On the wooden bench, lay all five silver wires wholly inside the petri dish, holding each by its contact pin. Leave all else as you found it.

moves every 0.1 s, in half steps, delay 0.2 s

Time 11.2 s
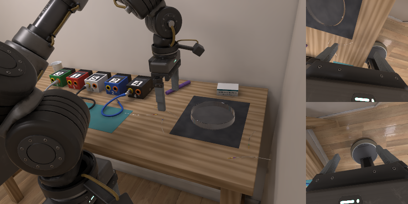C530 R468592304500600500463500407110e417491271 L502585401500600500463500407110e454498438

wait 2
L502496499499500498500
L506492499495498496500
L512486497490498492500
L518478499487496489500
L522472498484496486500
L525466499481494484500
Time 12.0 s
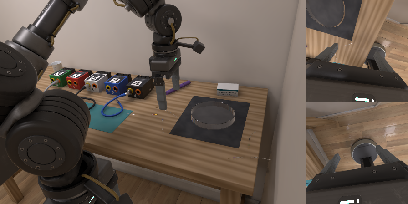C530 R468592304500600500463500407110e417491271 L504583400504600496464497407110e452499441

L528460500477494481500
L530454503474492481500
L532452506473490479500
L531450512470490478500e463538558
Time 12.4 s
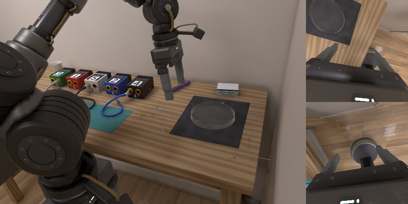C530 R468592304500600500463500407110e417491271 L509576400515597482466488407110e446503450

L529452517470488478500e461544559
L526460527470486481500e462550556
L521472534470484485500e467558553
L516488537471484492500e470562551
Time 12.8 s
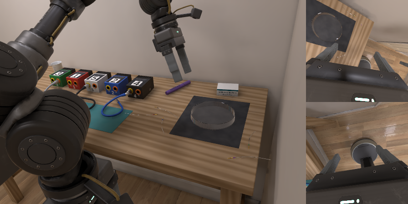C530 R468592304500600500463500407110e417491271 L515566403531589466471475408110e439512461

L509506539475484497500e474564546
L503526540476484503500e477566540
R499500498 L498542536476486507500e481568535
L497554525478488511500e490572530
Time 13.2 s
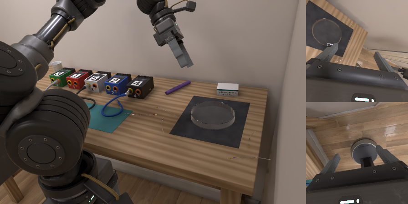C530 R468592304500600500463500407110e417491271 L518566412540578452481456412110e433524470

L497562514479490512500e497570523
L496570500479492515500e504578518
L496570486480496517500e513574511
L496570470480500517500e523572503
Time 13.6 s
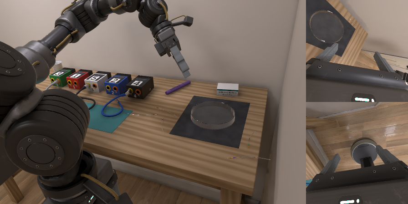C530 R468591304500600500463500407110e417490271 L517576415538574445490444418110e432539475

L498568454483502518500e531568497
L499562440483506518500e541564487
L498558431486508516500e547560481
Re501500502 L497550422488512514500e551550476
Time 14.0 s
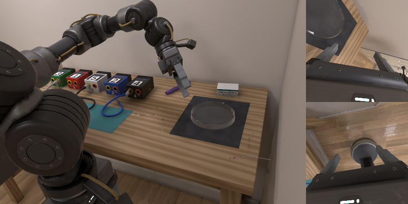C530 R468592304500600500463500407110e417491271 L517591407528569434498431427110e438553475

L496542413492514514500e556538468
L497532403494518513500e566530458
L496530397498520513500e571518452
L494524405502518511500e568506454
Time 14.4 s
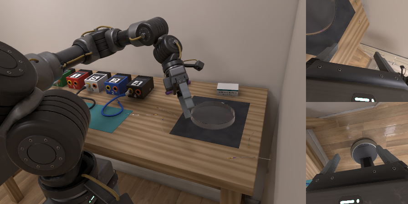C530 R468591304500600500463500407110e417490271 L516599394518567428498427432110e449561469

L494514417506518506500e561492454
L492510425509518504500e557482451
L494506436514516503500e553472449
L493504446516514504500e548458452
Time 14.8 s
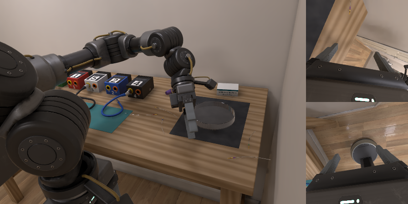C530 R468591304500600500463500407110e417490271 L516603376504569428494428431110e462560460

L497502460520512502500e543454451
L500502477525510499500e537450454
L502502492528506497500e529444459
L506498506530504496500e522440463
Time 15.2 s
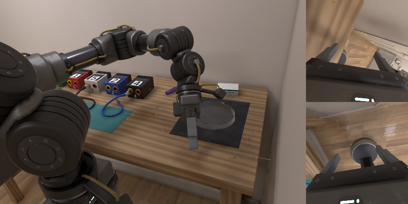C530 R468592304500600500463500407110e417491271 L515604366496577436488436424110e471552450

L509494518530502496500e515440467
L512492528532498495500e513442467
L512490535531496493500e505442474
L514484538530496491500e502442473
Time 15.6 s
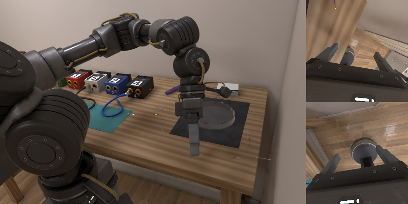C530 R468591304500600500463500407110e417491271 L516604368497588453485453413110e474540443

L514482543528494492500e496444479
L514478543526494493500e495448480
L514478543524494493500e492452484
L512478539522494494500e492458486
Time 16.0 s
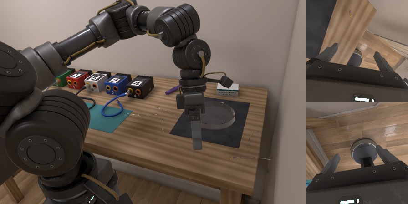C530 R468592304500600500463500407110e417491271 L519601376503596472487472405110e474529439

L510478536517494494500e493464488
L508480533516494495500e492470491
L507482526513494494500e493476492
L504486521510496497500e494482494
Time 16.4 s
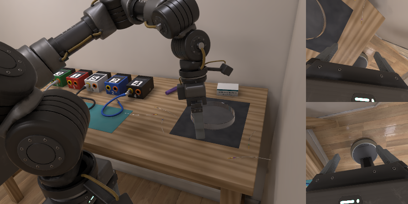C530 R468591304500600500463500407110e417490271 L521596384508599486490487401110e472522437

L504490514506498499500e495486496
L502494508
hold
L500500500502500499500
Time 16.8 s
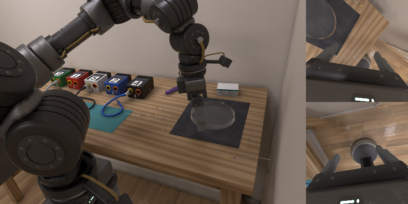C530 R468592304500600500463500407110e417491271 L522594387510599491492492401110e471519436

hold
hold
L506508494501498502460
L514518489502496503460
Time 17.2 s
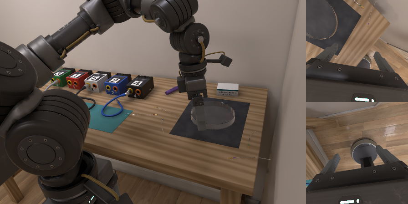C530 R468591304500600500463500407110e417490271 L522594388511599492492493401110e471519436

L530536480503494505460
L543550471504494507460
L552560466505492509460
L555562464507492508460
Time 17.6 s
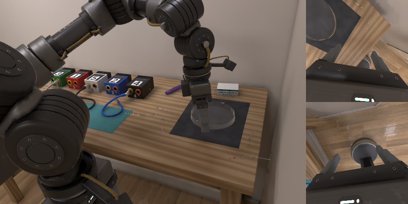C530 R468591304500600500463500407110e417490271 L527600384507600494495494400069e477521428

L555562464507492508460
L549556465506492506500
L538544474505494504500
L525528483504496502500
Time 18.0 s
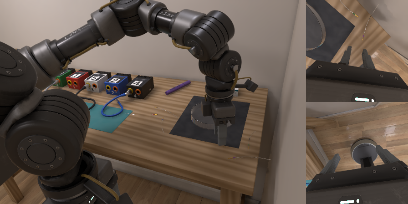C530 R468592304500600500463500407110e417490271 L538612377501600498501498400014e486528410

L512514493
hold
hold
hold
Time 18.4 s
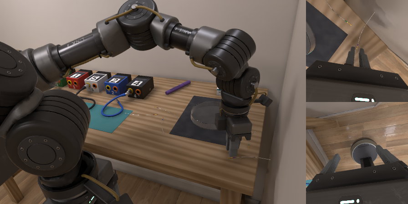C530 R468591304500600500463500407110e417490271 L541616375500600500503500400015e489531404

hold
L500512500
L501524497
L500528500
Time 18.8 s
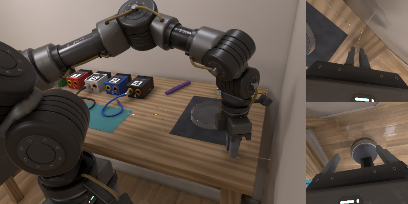C530 R468592304500600500463500407110e417491271 L542616375500600500503500400015e489532404

L500520500
L500510500
L499506498
hold
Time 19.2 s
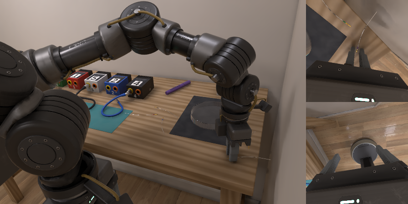C530 R468592304500600500463500407110e417491271 L542621375500600500503500400015e489534404

hold
L500502500500500500486
hold
hold
hold
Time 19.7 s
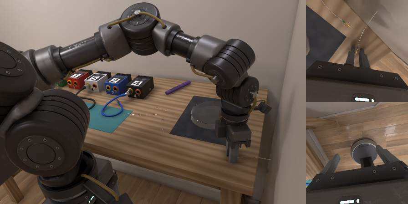C530 R468591304500600500463500407110e417490271 L542622375500600500503500400007e489535404

hold
hold
L500492500
L499482503
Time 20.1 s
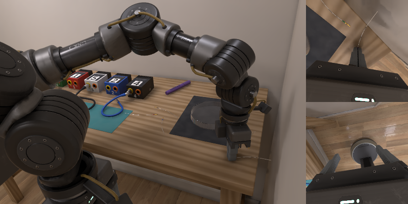C530 R468591304500600500463500407110e417491271 L542622375500600500503500400001e489535404

L498466513500508500500
L494458529500518500500
L489454556500532500500
L484462582500544500500
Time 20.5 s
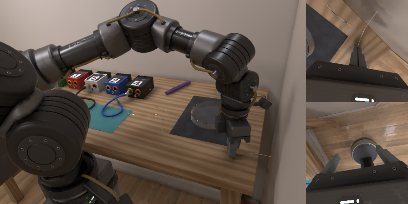C530 R468592304500600500463500407110e417491271 L541616377500600500498500400001e488531406

L481476603500550500500
L480490610501552502500
L480498613501552502500
L479500611501552502500
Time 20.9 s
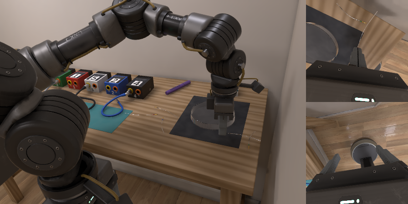C530 R468591304500600500463500407110e417491271 L538611396500600500466500406001e482527421

L478500614500552500500e467508576
L478500614500552500500
L481500607500552500500
L482502598500552500500e472514550
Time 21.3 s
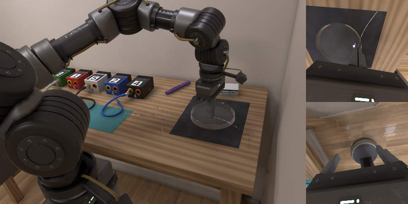C530 R468591304500600500463500407110e417490271 L533611418500600499435500424001e476528435

L485508572502542499500e482516536
L490516546503528501500
L496512521
L500506507500504500500
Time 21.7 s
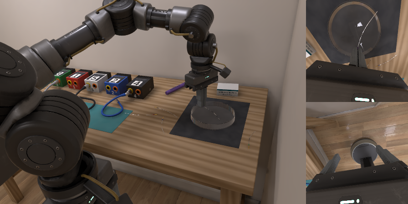C530 R468591304500600500463500407110e417491271 L530613433500600500416500445001e471530443

L500500500
hold
hold
L499510498
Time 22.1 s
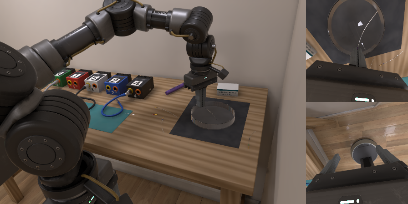C530 R468591304500600500463500407110e417491271 L530613434500600500415500447001e471531444

L499522498502500499500
L500532500e504526507
L500532500e504528507
L500522500
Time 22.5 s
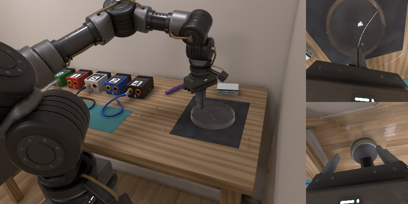C530 R468591304500600500463500407110e417491271 L530617434500600500415500447001e471533444

L500512500500500500510
L500504500500500500507
hold
hold
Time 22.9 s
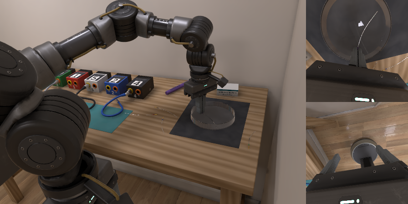C530 R468591304500600500463500407110e417491271 L530620435500600500415500447004e472536445

hold
hold
hold
hold
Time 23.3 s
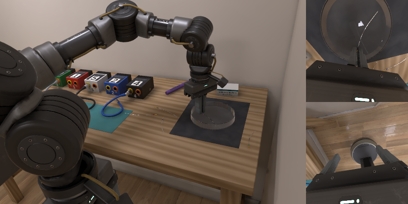C530 R468591304500600500463500407110e417491271 L530620435500600500415500447006e472536445

R500496500 L499496498
R500488500e500488500 L499486498e498488501
R500474500e502472499 L500472500e498474501
R499458498e502458499 L500458500e500458500
R497448499e497452499 L498448501e500452500
R500444500e496450500 L497444499e498450501
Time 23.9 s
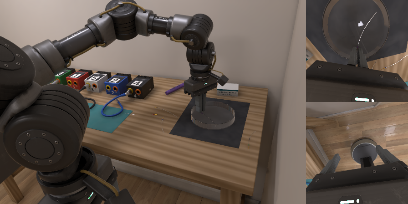C530 R468588304500600500463500407110e417486271 L531617434500600500415500447006e472531445

R500444500e496450500 L499444498e498450501
R500450500e498452501 L500452500e500454500
R500454500e500454500 L500454500e502454499
R500458500e502456499 L500456500e500454500
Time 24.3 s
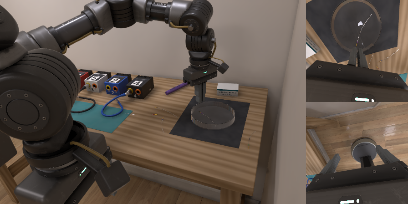C530 R468577304500600500463500407110e416476271 L530606434500600500415500447006e472521445

R500458500e502456499 L500456500e500454500
R499454498e500454500 L500454500e500454500
R499454498e500454500 L499454498e500454500
R500454500e500454500 L499454498e500454500
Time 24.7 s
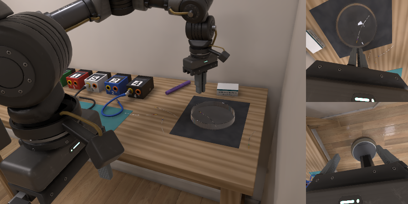C530 R468567304500600500463500407110e416467271 L530596435500600500415500447006e472512445

R500454500e500454500 L500454500e500454500
R500460500e503456501 L500460500e500458500
R499472498e504464500 L500472500e501464502
R499486498e504480500 L500486500
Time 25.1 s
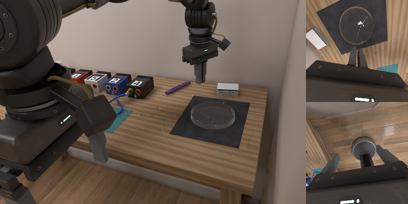C530 R468558304500600500463500407110e416458271 L530587434500600500415500447006e472503445

R500496500
hold
hold
hold
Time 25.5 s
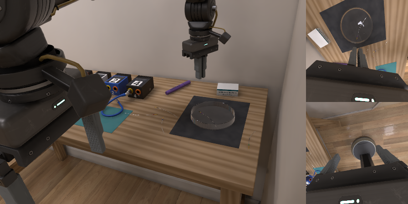C530 R468557304500600500463500407110e417456271 L530586435500600500415500447006e472501445

L488506500500492500508
L473516502500480500500
L448536506500464500500
L425552508500450500500
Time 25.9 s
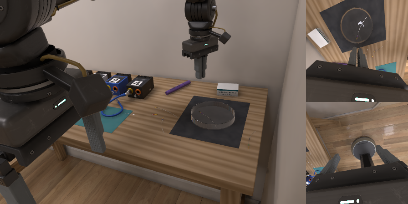C530 R468557304500600500463500407110e417456271 L529586434500600500417500444006e471502447

L410564510500442500500
L407568509497442499500
L406568508497442499500
L405568509498440501500
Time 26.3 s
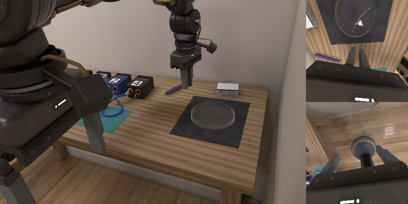C530 R468557304500600500463500407110e417456271 L515597436500600501441501420014e460511460

L409566508500440500500e442556547
L414562508500442500500e444550539
L434546507500456500500
L458528504498470501500
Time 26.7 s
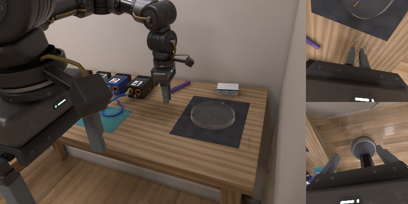C530 R468557304500600500463500407110e417456271 L496611438501600500477500403014e448522470

L479514501498484501500
L493506500
hold
hold
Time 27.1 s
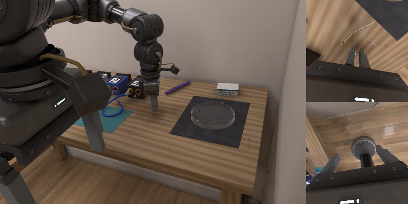C530 R468557304500600500463500407110e417456271 L489616438500600500496500400014e444524472

hold
L500514500
L500526500
L500528500
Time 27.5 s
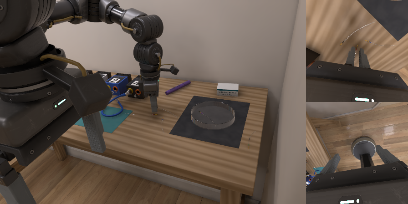C530 R468557304500600500463500407110e417456271 L489617439500600500496500400014e444524472

L500518500
L498510501
L499506498
hold
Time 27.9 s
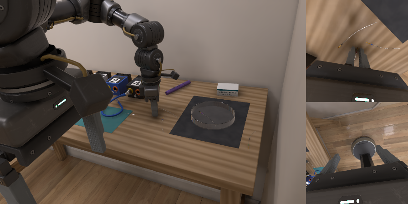C530 R468557304500600500463500407110e417456271 L489621439500600500496500400014e446524471

hold
hold
L500502500500500500486
hold
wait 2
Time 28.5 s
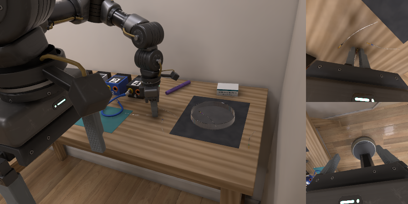C530 R468557304500600500463500407110e417456271 L489622439500600500496500400011e446524471

hold
hold
L500492500
L502482499
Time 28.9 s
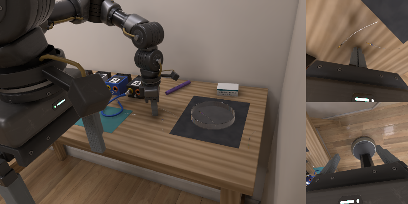C530 R468557304500600500463500407110e417456271 L489622439500600500496500400001e446524471

L510468494500508500500
L525458487500520500500
L554456474500536500500
L579460464501550502500
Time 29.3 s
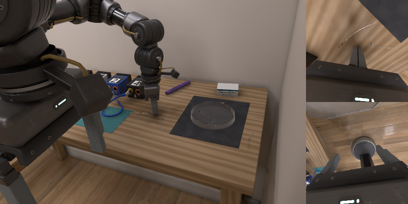C530 R468556304500600500463500407110e417456271 L491616438500600500490500400001e446523471

L597476455501558502500
L604490451500560500500
L608498451500560500500
L608500451502560499500
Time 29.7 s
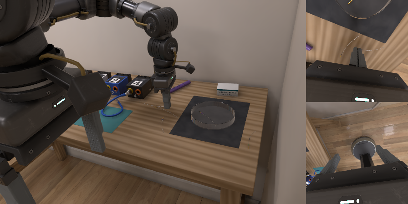C530 R468557304500600500463500407110e417456271 L508611430499600500455500411001e462518459

L608500451501558497500
L608498451501558497500
L602500452499560498500
L592502456500558500500e560520391
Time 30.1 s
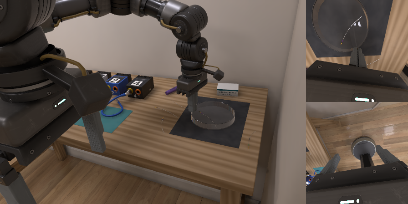C530 R468557304500600500463500407110e417456271 L527611421500600500427500432001e478516440

L570510469502546499500e544532415
L544516480502530499500
L519514493501516497500
L506502499
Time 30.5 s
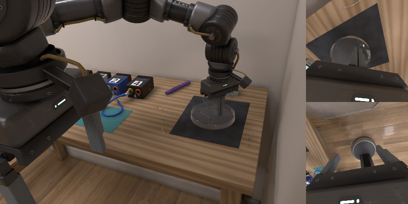C530 R468557303500600500463500407110e416456271 L544612414499600500408500462001e488521422

hold
hold
hold
L503512501
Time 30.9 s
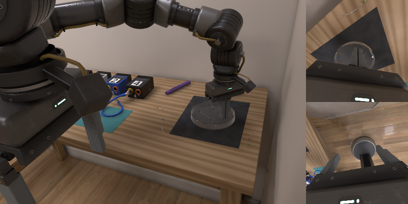C530 R468556304500600500463500407110e416456271 L545613413500600500406501466001e488521422

L501524502
L500532500
L502530499500500500500
L500522500
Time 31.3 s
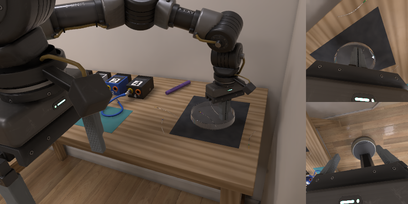C530 R468557304500600500463500407110e416456271 L545617413500600500406500466001e488524421

L500512500500500500510
L500504500500500500507
hold
hold
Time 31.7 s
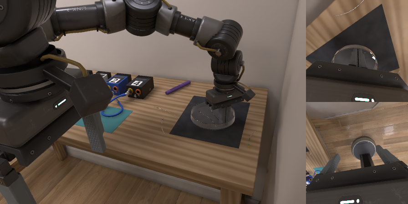C530 R468557304500600500463500407110e416456271 L546620413500600500406500466011e488526419

hold
hold
hold
hold
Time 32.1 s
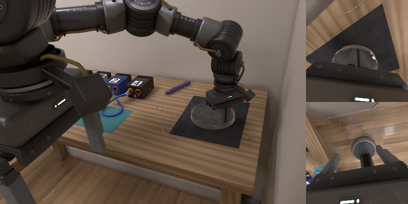C530 R468557304500600500463500407110e416456271 L546621413500600500406500466006e488526419

L500492500
L500480500
L500466500
L499458498500502500508
L505460485500510500500
L511470468500524500500
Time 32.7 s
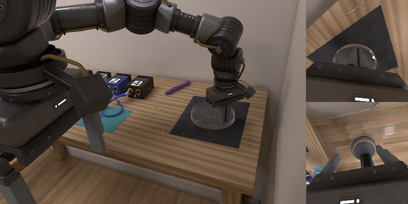C530 R468557304500600500463500407110e416456271 L546616413500600500406500466006e488523421

L524486436499544498500
L534500409500562496500
L541512393500572496500e522522398
L542520395500572496500e521538384
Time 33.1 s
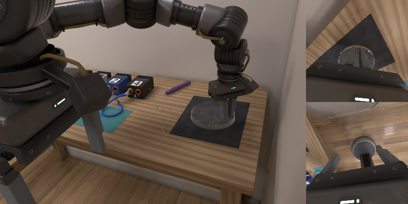C530 R468557304500600500463500407110e416456271 L549611405501600499401501486014e491521412

L530524419500558496500e513542406
L519524446501540497500e504530434
L509514476501520497500e501516471
Le500506493
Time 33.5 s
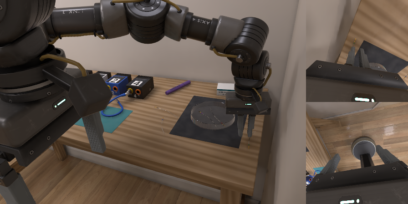C530 R468557303500600500463500407110e417456271 L556616386503600499405503532014e493528393

hold
hold
hold
L502514499500498500500
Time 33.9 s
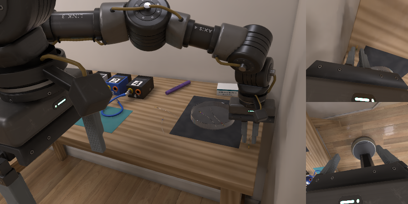C530 R468557304500600500463500407110e417456271 L557616385504600499406504535014e493528392

L502526499
L502528499500498500500
L502518499
L500512500
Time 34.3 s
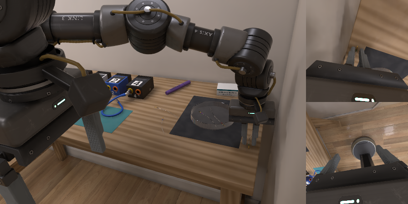C530 R468557304500600500463500407110e417456271 L557620385504600499406504534014e493532390

hold
L500504500
hold
L500504500500500500486
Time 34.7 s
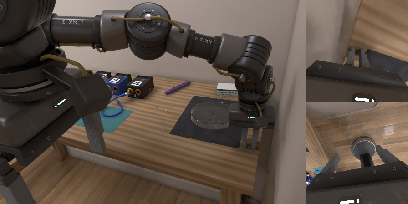C530 R468556304500600500463500407110e417456271 L557621385504600499406504534014e493533389

hold
R500500500
hold
hold
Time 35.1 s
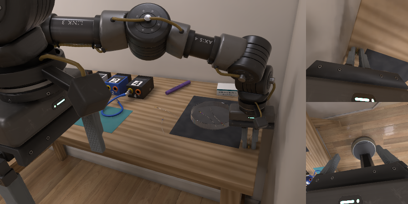C530 R468556304500600500463500407110e417456271 L557621385504600499406504534001e493533389

hold
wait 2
L502494499
L501484502500498500500
L493468511500490500500
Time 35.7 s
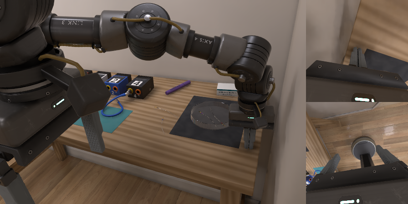C530 R468556304500600500463500407110e417456271 L557621385504600499406504534001e493533389

L479458527500480500500
L459454553500464500500
L444458574500450500500
L435472589500440500500e468466648
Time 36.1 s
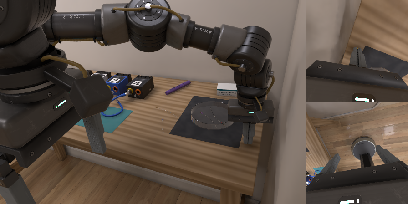C530 R468557303500600500463500407110e417456271 L555615388504600499403504525001e493525402

L431488594500438500500e458484638
L430500592498438501500e452492621
L435504586498440501500e451502605
L451508565498452501500
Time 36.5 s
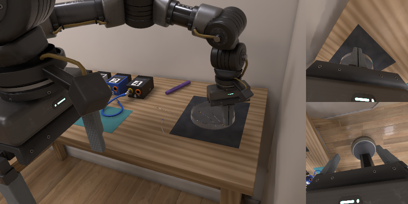C530 R468557304500600500463500407110e417456271 L542611405505600501401505485001e484521430

L466516544501468502500
L485512521501484502500
hold
hold
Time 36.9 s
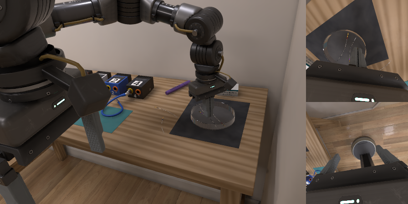C530 R468556304500600500463500407110e416456271 L533613417504600502410505457001e479522440

hold
L498500501
hold
L500502500
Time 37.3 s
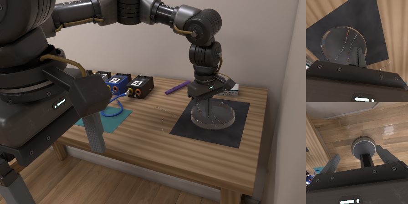C530 R468557304500600500463500407110e416456271 L533613418504600502410504456001e479522440

L499512498
L497522499
L497530499
L500530500
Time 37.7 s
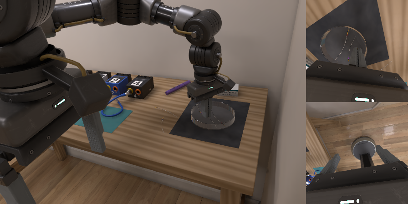C530 R468557304500600500463500407110e416456271 L533615418504600502410504456001e479524440

L500522500
L500512500500500500510
L500504500499500498507
hold
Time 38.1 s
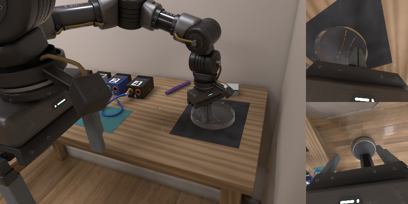C530 R468557304500600500463500407110e416456271 L532620418504600502410504456001e479526439

hold
hold
hold
L499500498
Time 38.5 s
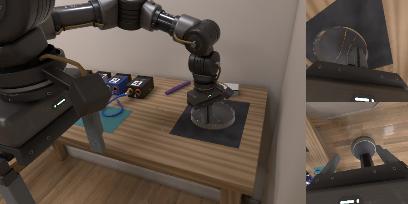C530 R468557304500600500463500407110e416456271 L532620418504600502410504456006e479526439

L499494498
L499486498
L494474506500498500500
L482462513500494500500
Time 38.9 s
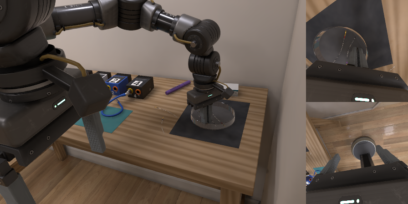C530 R468557304500600500463500407110e416456271 L532619418504600502410504456006e479526440

L462458530499486503508
L435466551499478503500
L417478567499474503500
L406490576498472501500
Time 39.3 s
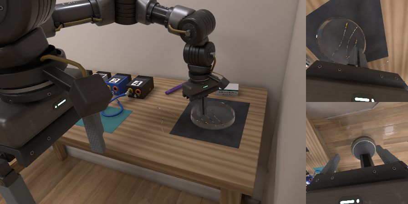C530 R468557304500600500463500407110e416456271 L525612423503600502414504449011e473523448

L405498574497472502500e413502583
L403504575498470504500e410502576
L405510574498470504500
L406518573498470504500
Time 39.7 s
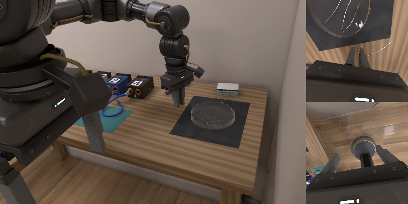C530 R468556304500600500463500407110e417456271 L507611438502600501426502433014e456523465

L422522561499476503500
L444524543499482503500
L470518523499490503500
L487508510
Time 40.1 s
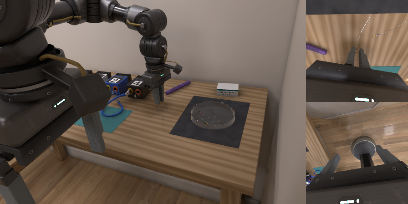C530 R468556304500600500463500407110e417456271 L491615450500600500438500421014e440525474

L497502502500498500500
hold
hold
L500512500
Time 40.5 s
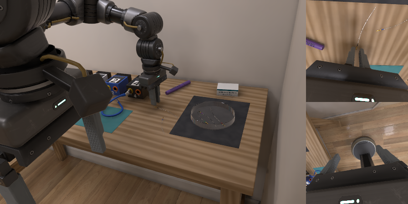C530 R468557304500600500463500407110e417456271 L490617451500600500440500420014e439526475

L500526500500502500500
L500526500
L500518500
L500510500
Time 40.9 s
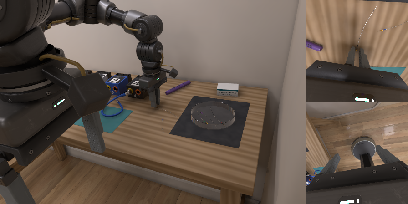C530 R468557304500600500463500407110e417456271 L490620451500600500440500420014e440526474

L500506500
hold
hold
L500502500500500500486
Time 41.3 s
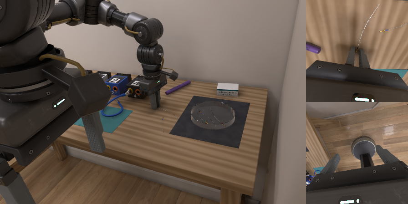C530 R468556304500600500463500407110e417456271 L490622451500600500440500420014e440526474

hold
L499502498
hold
hold
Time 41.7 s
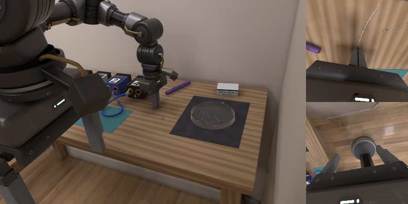C530 R468557304500600500463500407110e417456271 L490622451500600500440500420001e440526474

L499502498500500500500
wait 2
L499494498
L502484499
L513468494500504500500
L527458491500510500500
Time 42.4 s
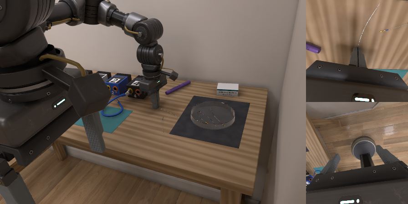C530 R468557304500600500463500407110e417456271 L490620451500600500440500420001e440526474

L553454484500518500500
L579460476500524500500
L595476471500526500500
L601490469501528502500e588486437
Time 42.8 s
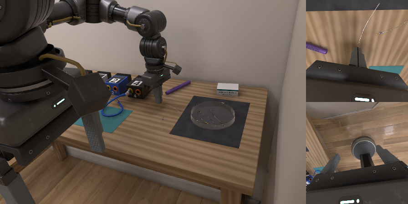C530 R468556304500600500463500407110e417456271 L499612449500600500431500427001e446524471

L599498470500528500500e587486431
L601498469502530499500
L596500470502528499500
L590504471502528499500
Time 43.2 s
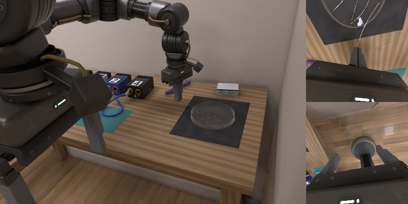C530 R468556304500600500463500407110e417455271 L516611444499600499420499440001e464522458

L569510479502522499500
L544516487502516499500
L522512494
L506506499499502498500
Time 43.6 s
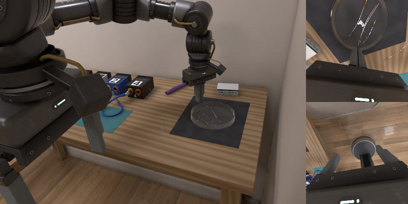C530 R468557304500600500463500407110e417455271 L532612439499600500411500454001e476523443

hold
L498500501
hold
L502504499
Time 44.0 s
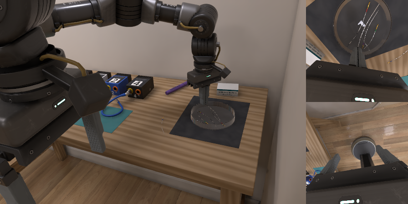C530 R468556304500600500463500407110e417455271 L534614438500600500410500456001e477524443

L502516499
L500526500
L500530500
L500526500
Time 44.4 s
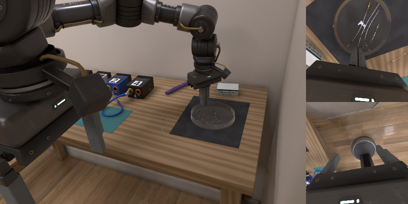C530 R468557304500600500463500407110e417455271 L534616438500600500410500456001e477526442

L500516500
L500508500500500500510
L500502500500500500507
hold
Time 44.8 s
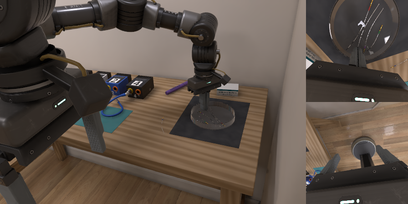C530 R468557304500600500463500407110e417455271 L534620438500600500410500456001e478528441

hold
hold
hold
hold
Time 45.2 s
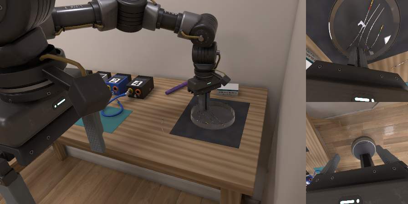C530 R468557304500600500463500407110e417455271 L534620438500600500410500456006e478528441

hold
hold
hold
L499490498
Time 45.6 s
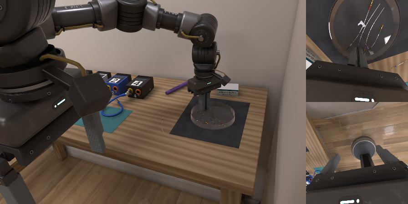C530 R468557304500600500463500407110e417455271 L534620438500600500410500456006e478528441

L497480499500502500500
L486468497500508500500
L469460495500516500508
L438460491500528500500
L412470486500540500500
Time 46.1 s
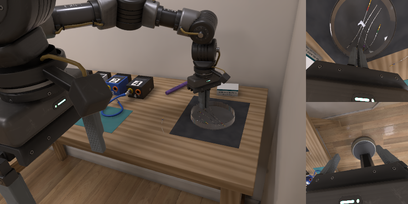C530 R468557304500600500463500407110e417456271 L533616438500600500409500459006e475525445

L393486481500548500500e427484577
L387498480500550500500
L390512480499550503500
L397522481499548503500
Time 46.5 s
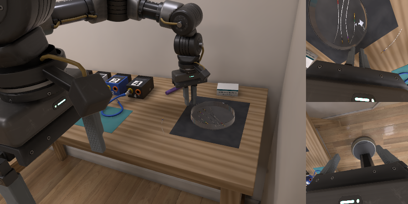C530 R468556304500600500463500407110e417456271 L516611435501600500401501486014e462521460

L419526486499538503500
L447522490498526501500
L476514496
hold
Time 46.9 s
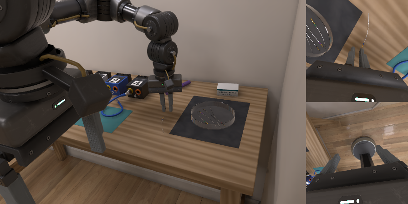C530 R468556304500600500463500407110e417456271 L498615432500600501401500514014e453524466

L497502499500502500500
hold
hold
L500512500
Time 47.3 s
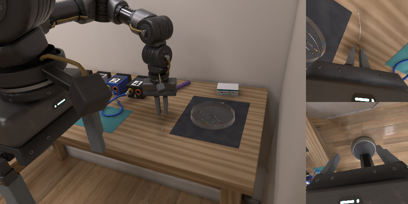C530 R468557304500600500463500407110e417456271 L496616431500600500402500519014e453524467

L500526500500498500500
L500528500
L500518500
L499510498
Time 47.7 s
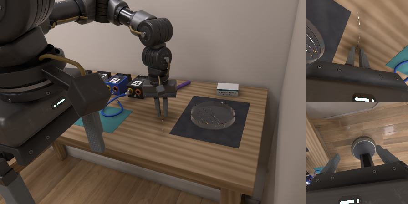C530 R468557304500600500463500407110e417455271 L496620431500600500402500518014e454525466

L499506498
hold
hold
L500502500500500500486
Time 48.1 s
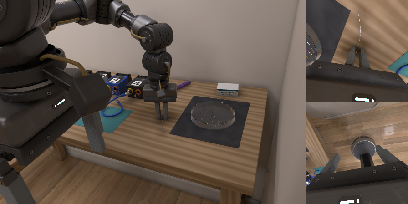C530 R468556304500600500463500407110e417455271 L496622431500600500402500518014e454525466

hold
L502502499500500500500
hold
hold
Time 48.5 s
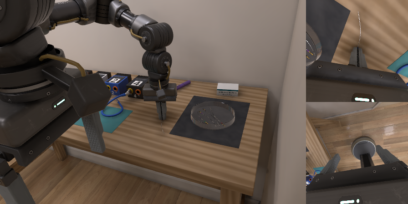C530 R468557304500600500463500407110e417456271 L496622431500600500402500518001e454525466

hold
L500494500
L503484501
L513468502
L529456501500498500500
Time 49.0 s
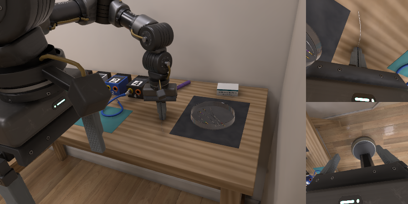C530 R468557304500600500463500407110e417456271 L496620431500600500402500518001e454525466

L559454504500496500500
L587460505500494500500
Re500502500 L606476508500494500500e563482445
L611490510500492500500
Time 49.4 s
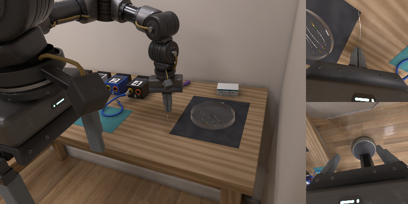C530 R468556304500600500463500407110e417455271 L506612432500600500401500516001e458523463

L611498512502492499500
L609500511502494499500
L607502510502494499500
L601504509502494499500
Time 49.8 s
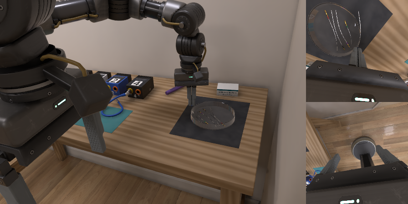C530 R468556304500600500463500407110e417456271 L531611435500600499401500510001e473521448

L580510508502494499500e563518392
L553516506
L525512503
L508506502
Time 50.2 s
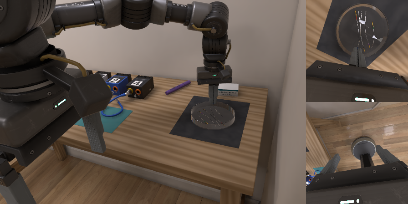C530 R468557303500600500463500407110e417456271 L544613436499600500400500507001e485525428

hold
hold
hold
L500510500
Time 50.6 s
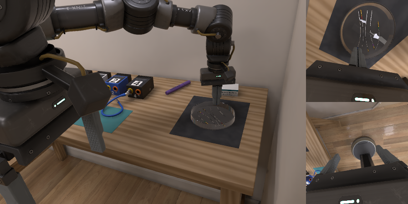C530 R468556304500600500463500407110e417456271 L545614436500600500400500507001e486526425

L500522500
L500532500
L500532500
L500522500
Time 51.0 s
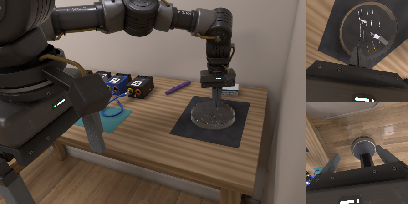C530 R468556304500600500463500407110e417456271 L545617436500600500400500507001e486529424

L499512498500500500510
L500504500500500500507
hold
hold
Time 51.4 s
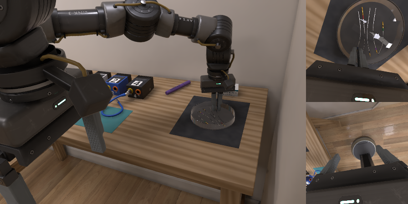C530 R468557304500600500463500407110e417456271 L545620436500600500400500507009e487531423

hold
hold
L499490498
L497478499
L497456499
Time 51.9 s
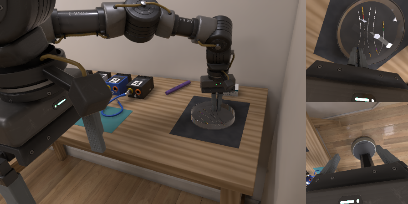C530 R468557304500600500463500407110e417456271 L545621436500600500400500507006e487531423

L492438498500498500540
L471426492500498500540
L447424483500500500540
L424430476500500500540
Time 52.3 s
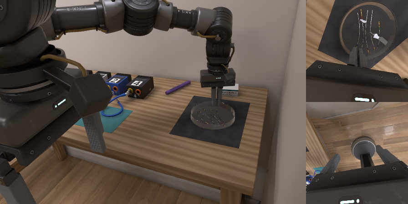C530 R468557304500600500463500407110e417456271 L544611436500600500400500506012e484522430

L408440472e433452594
L401454469e433458583
L401466469e442472566
L419478474e455490549
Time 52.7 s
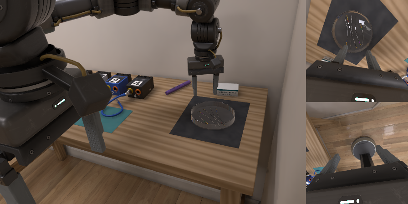C530 R468556304500600500463500407110e417456271 L529598431501600501400501507059e471513449

L439488481e469500533
L468496489e484502517
Le496500505
hold
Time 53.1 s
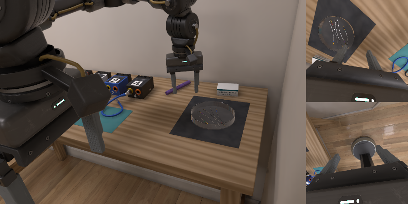C530 R468556304500600500463500407110e417456271 L515594427501600501400501506059e464512457

hold
hold
hold
hold
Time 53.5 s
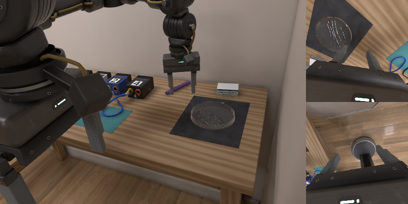C530 R468557304500600500463500407110e417456271 L514594426500600500400500506059e464512456

hold
hold
hold
hold
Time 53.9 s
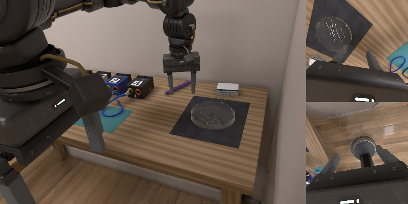C530 R468557304500600500463500407110e417456271 L514594426500600500400500506059e464512456

hold
hold
hold
hold
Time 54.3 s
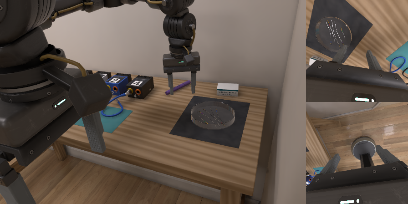C530 R468557304500600500463500407110e417456271 L514594426500600500400500506059e464512456

done
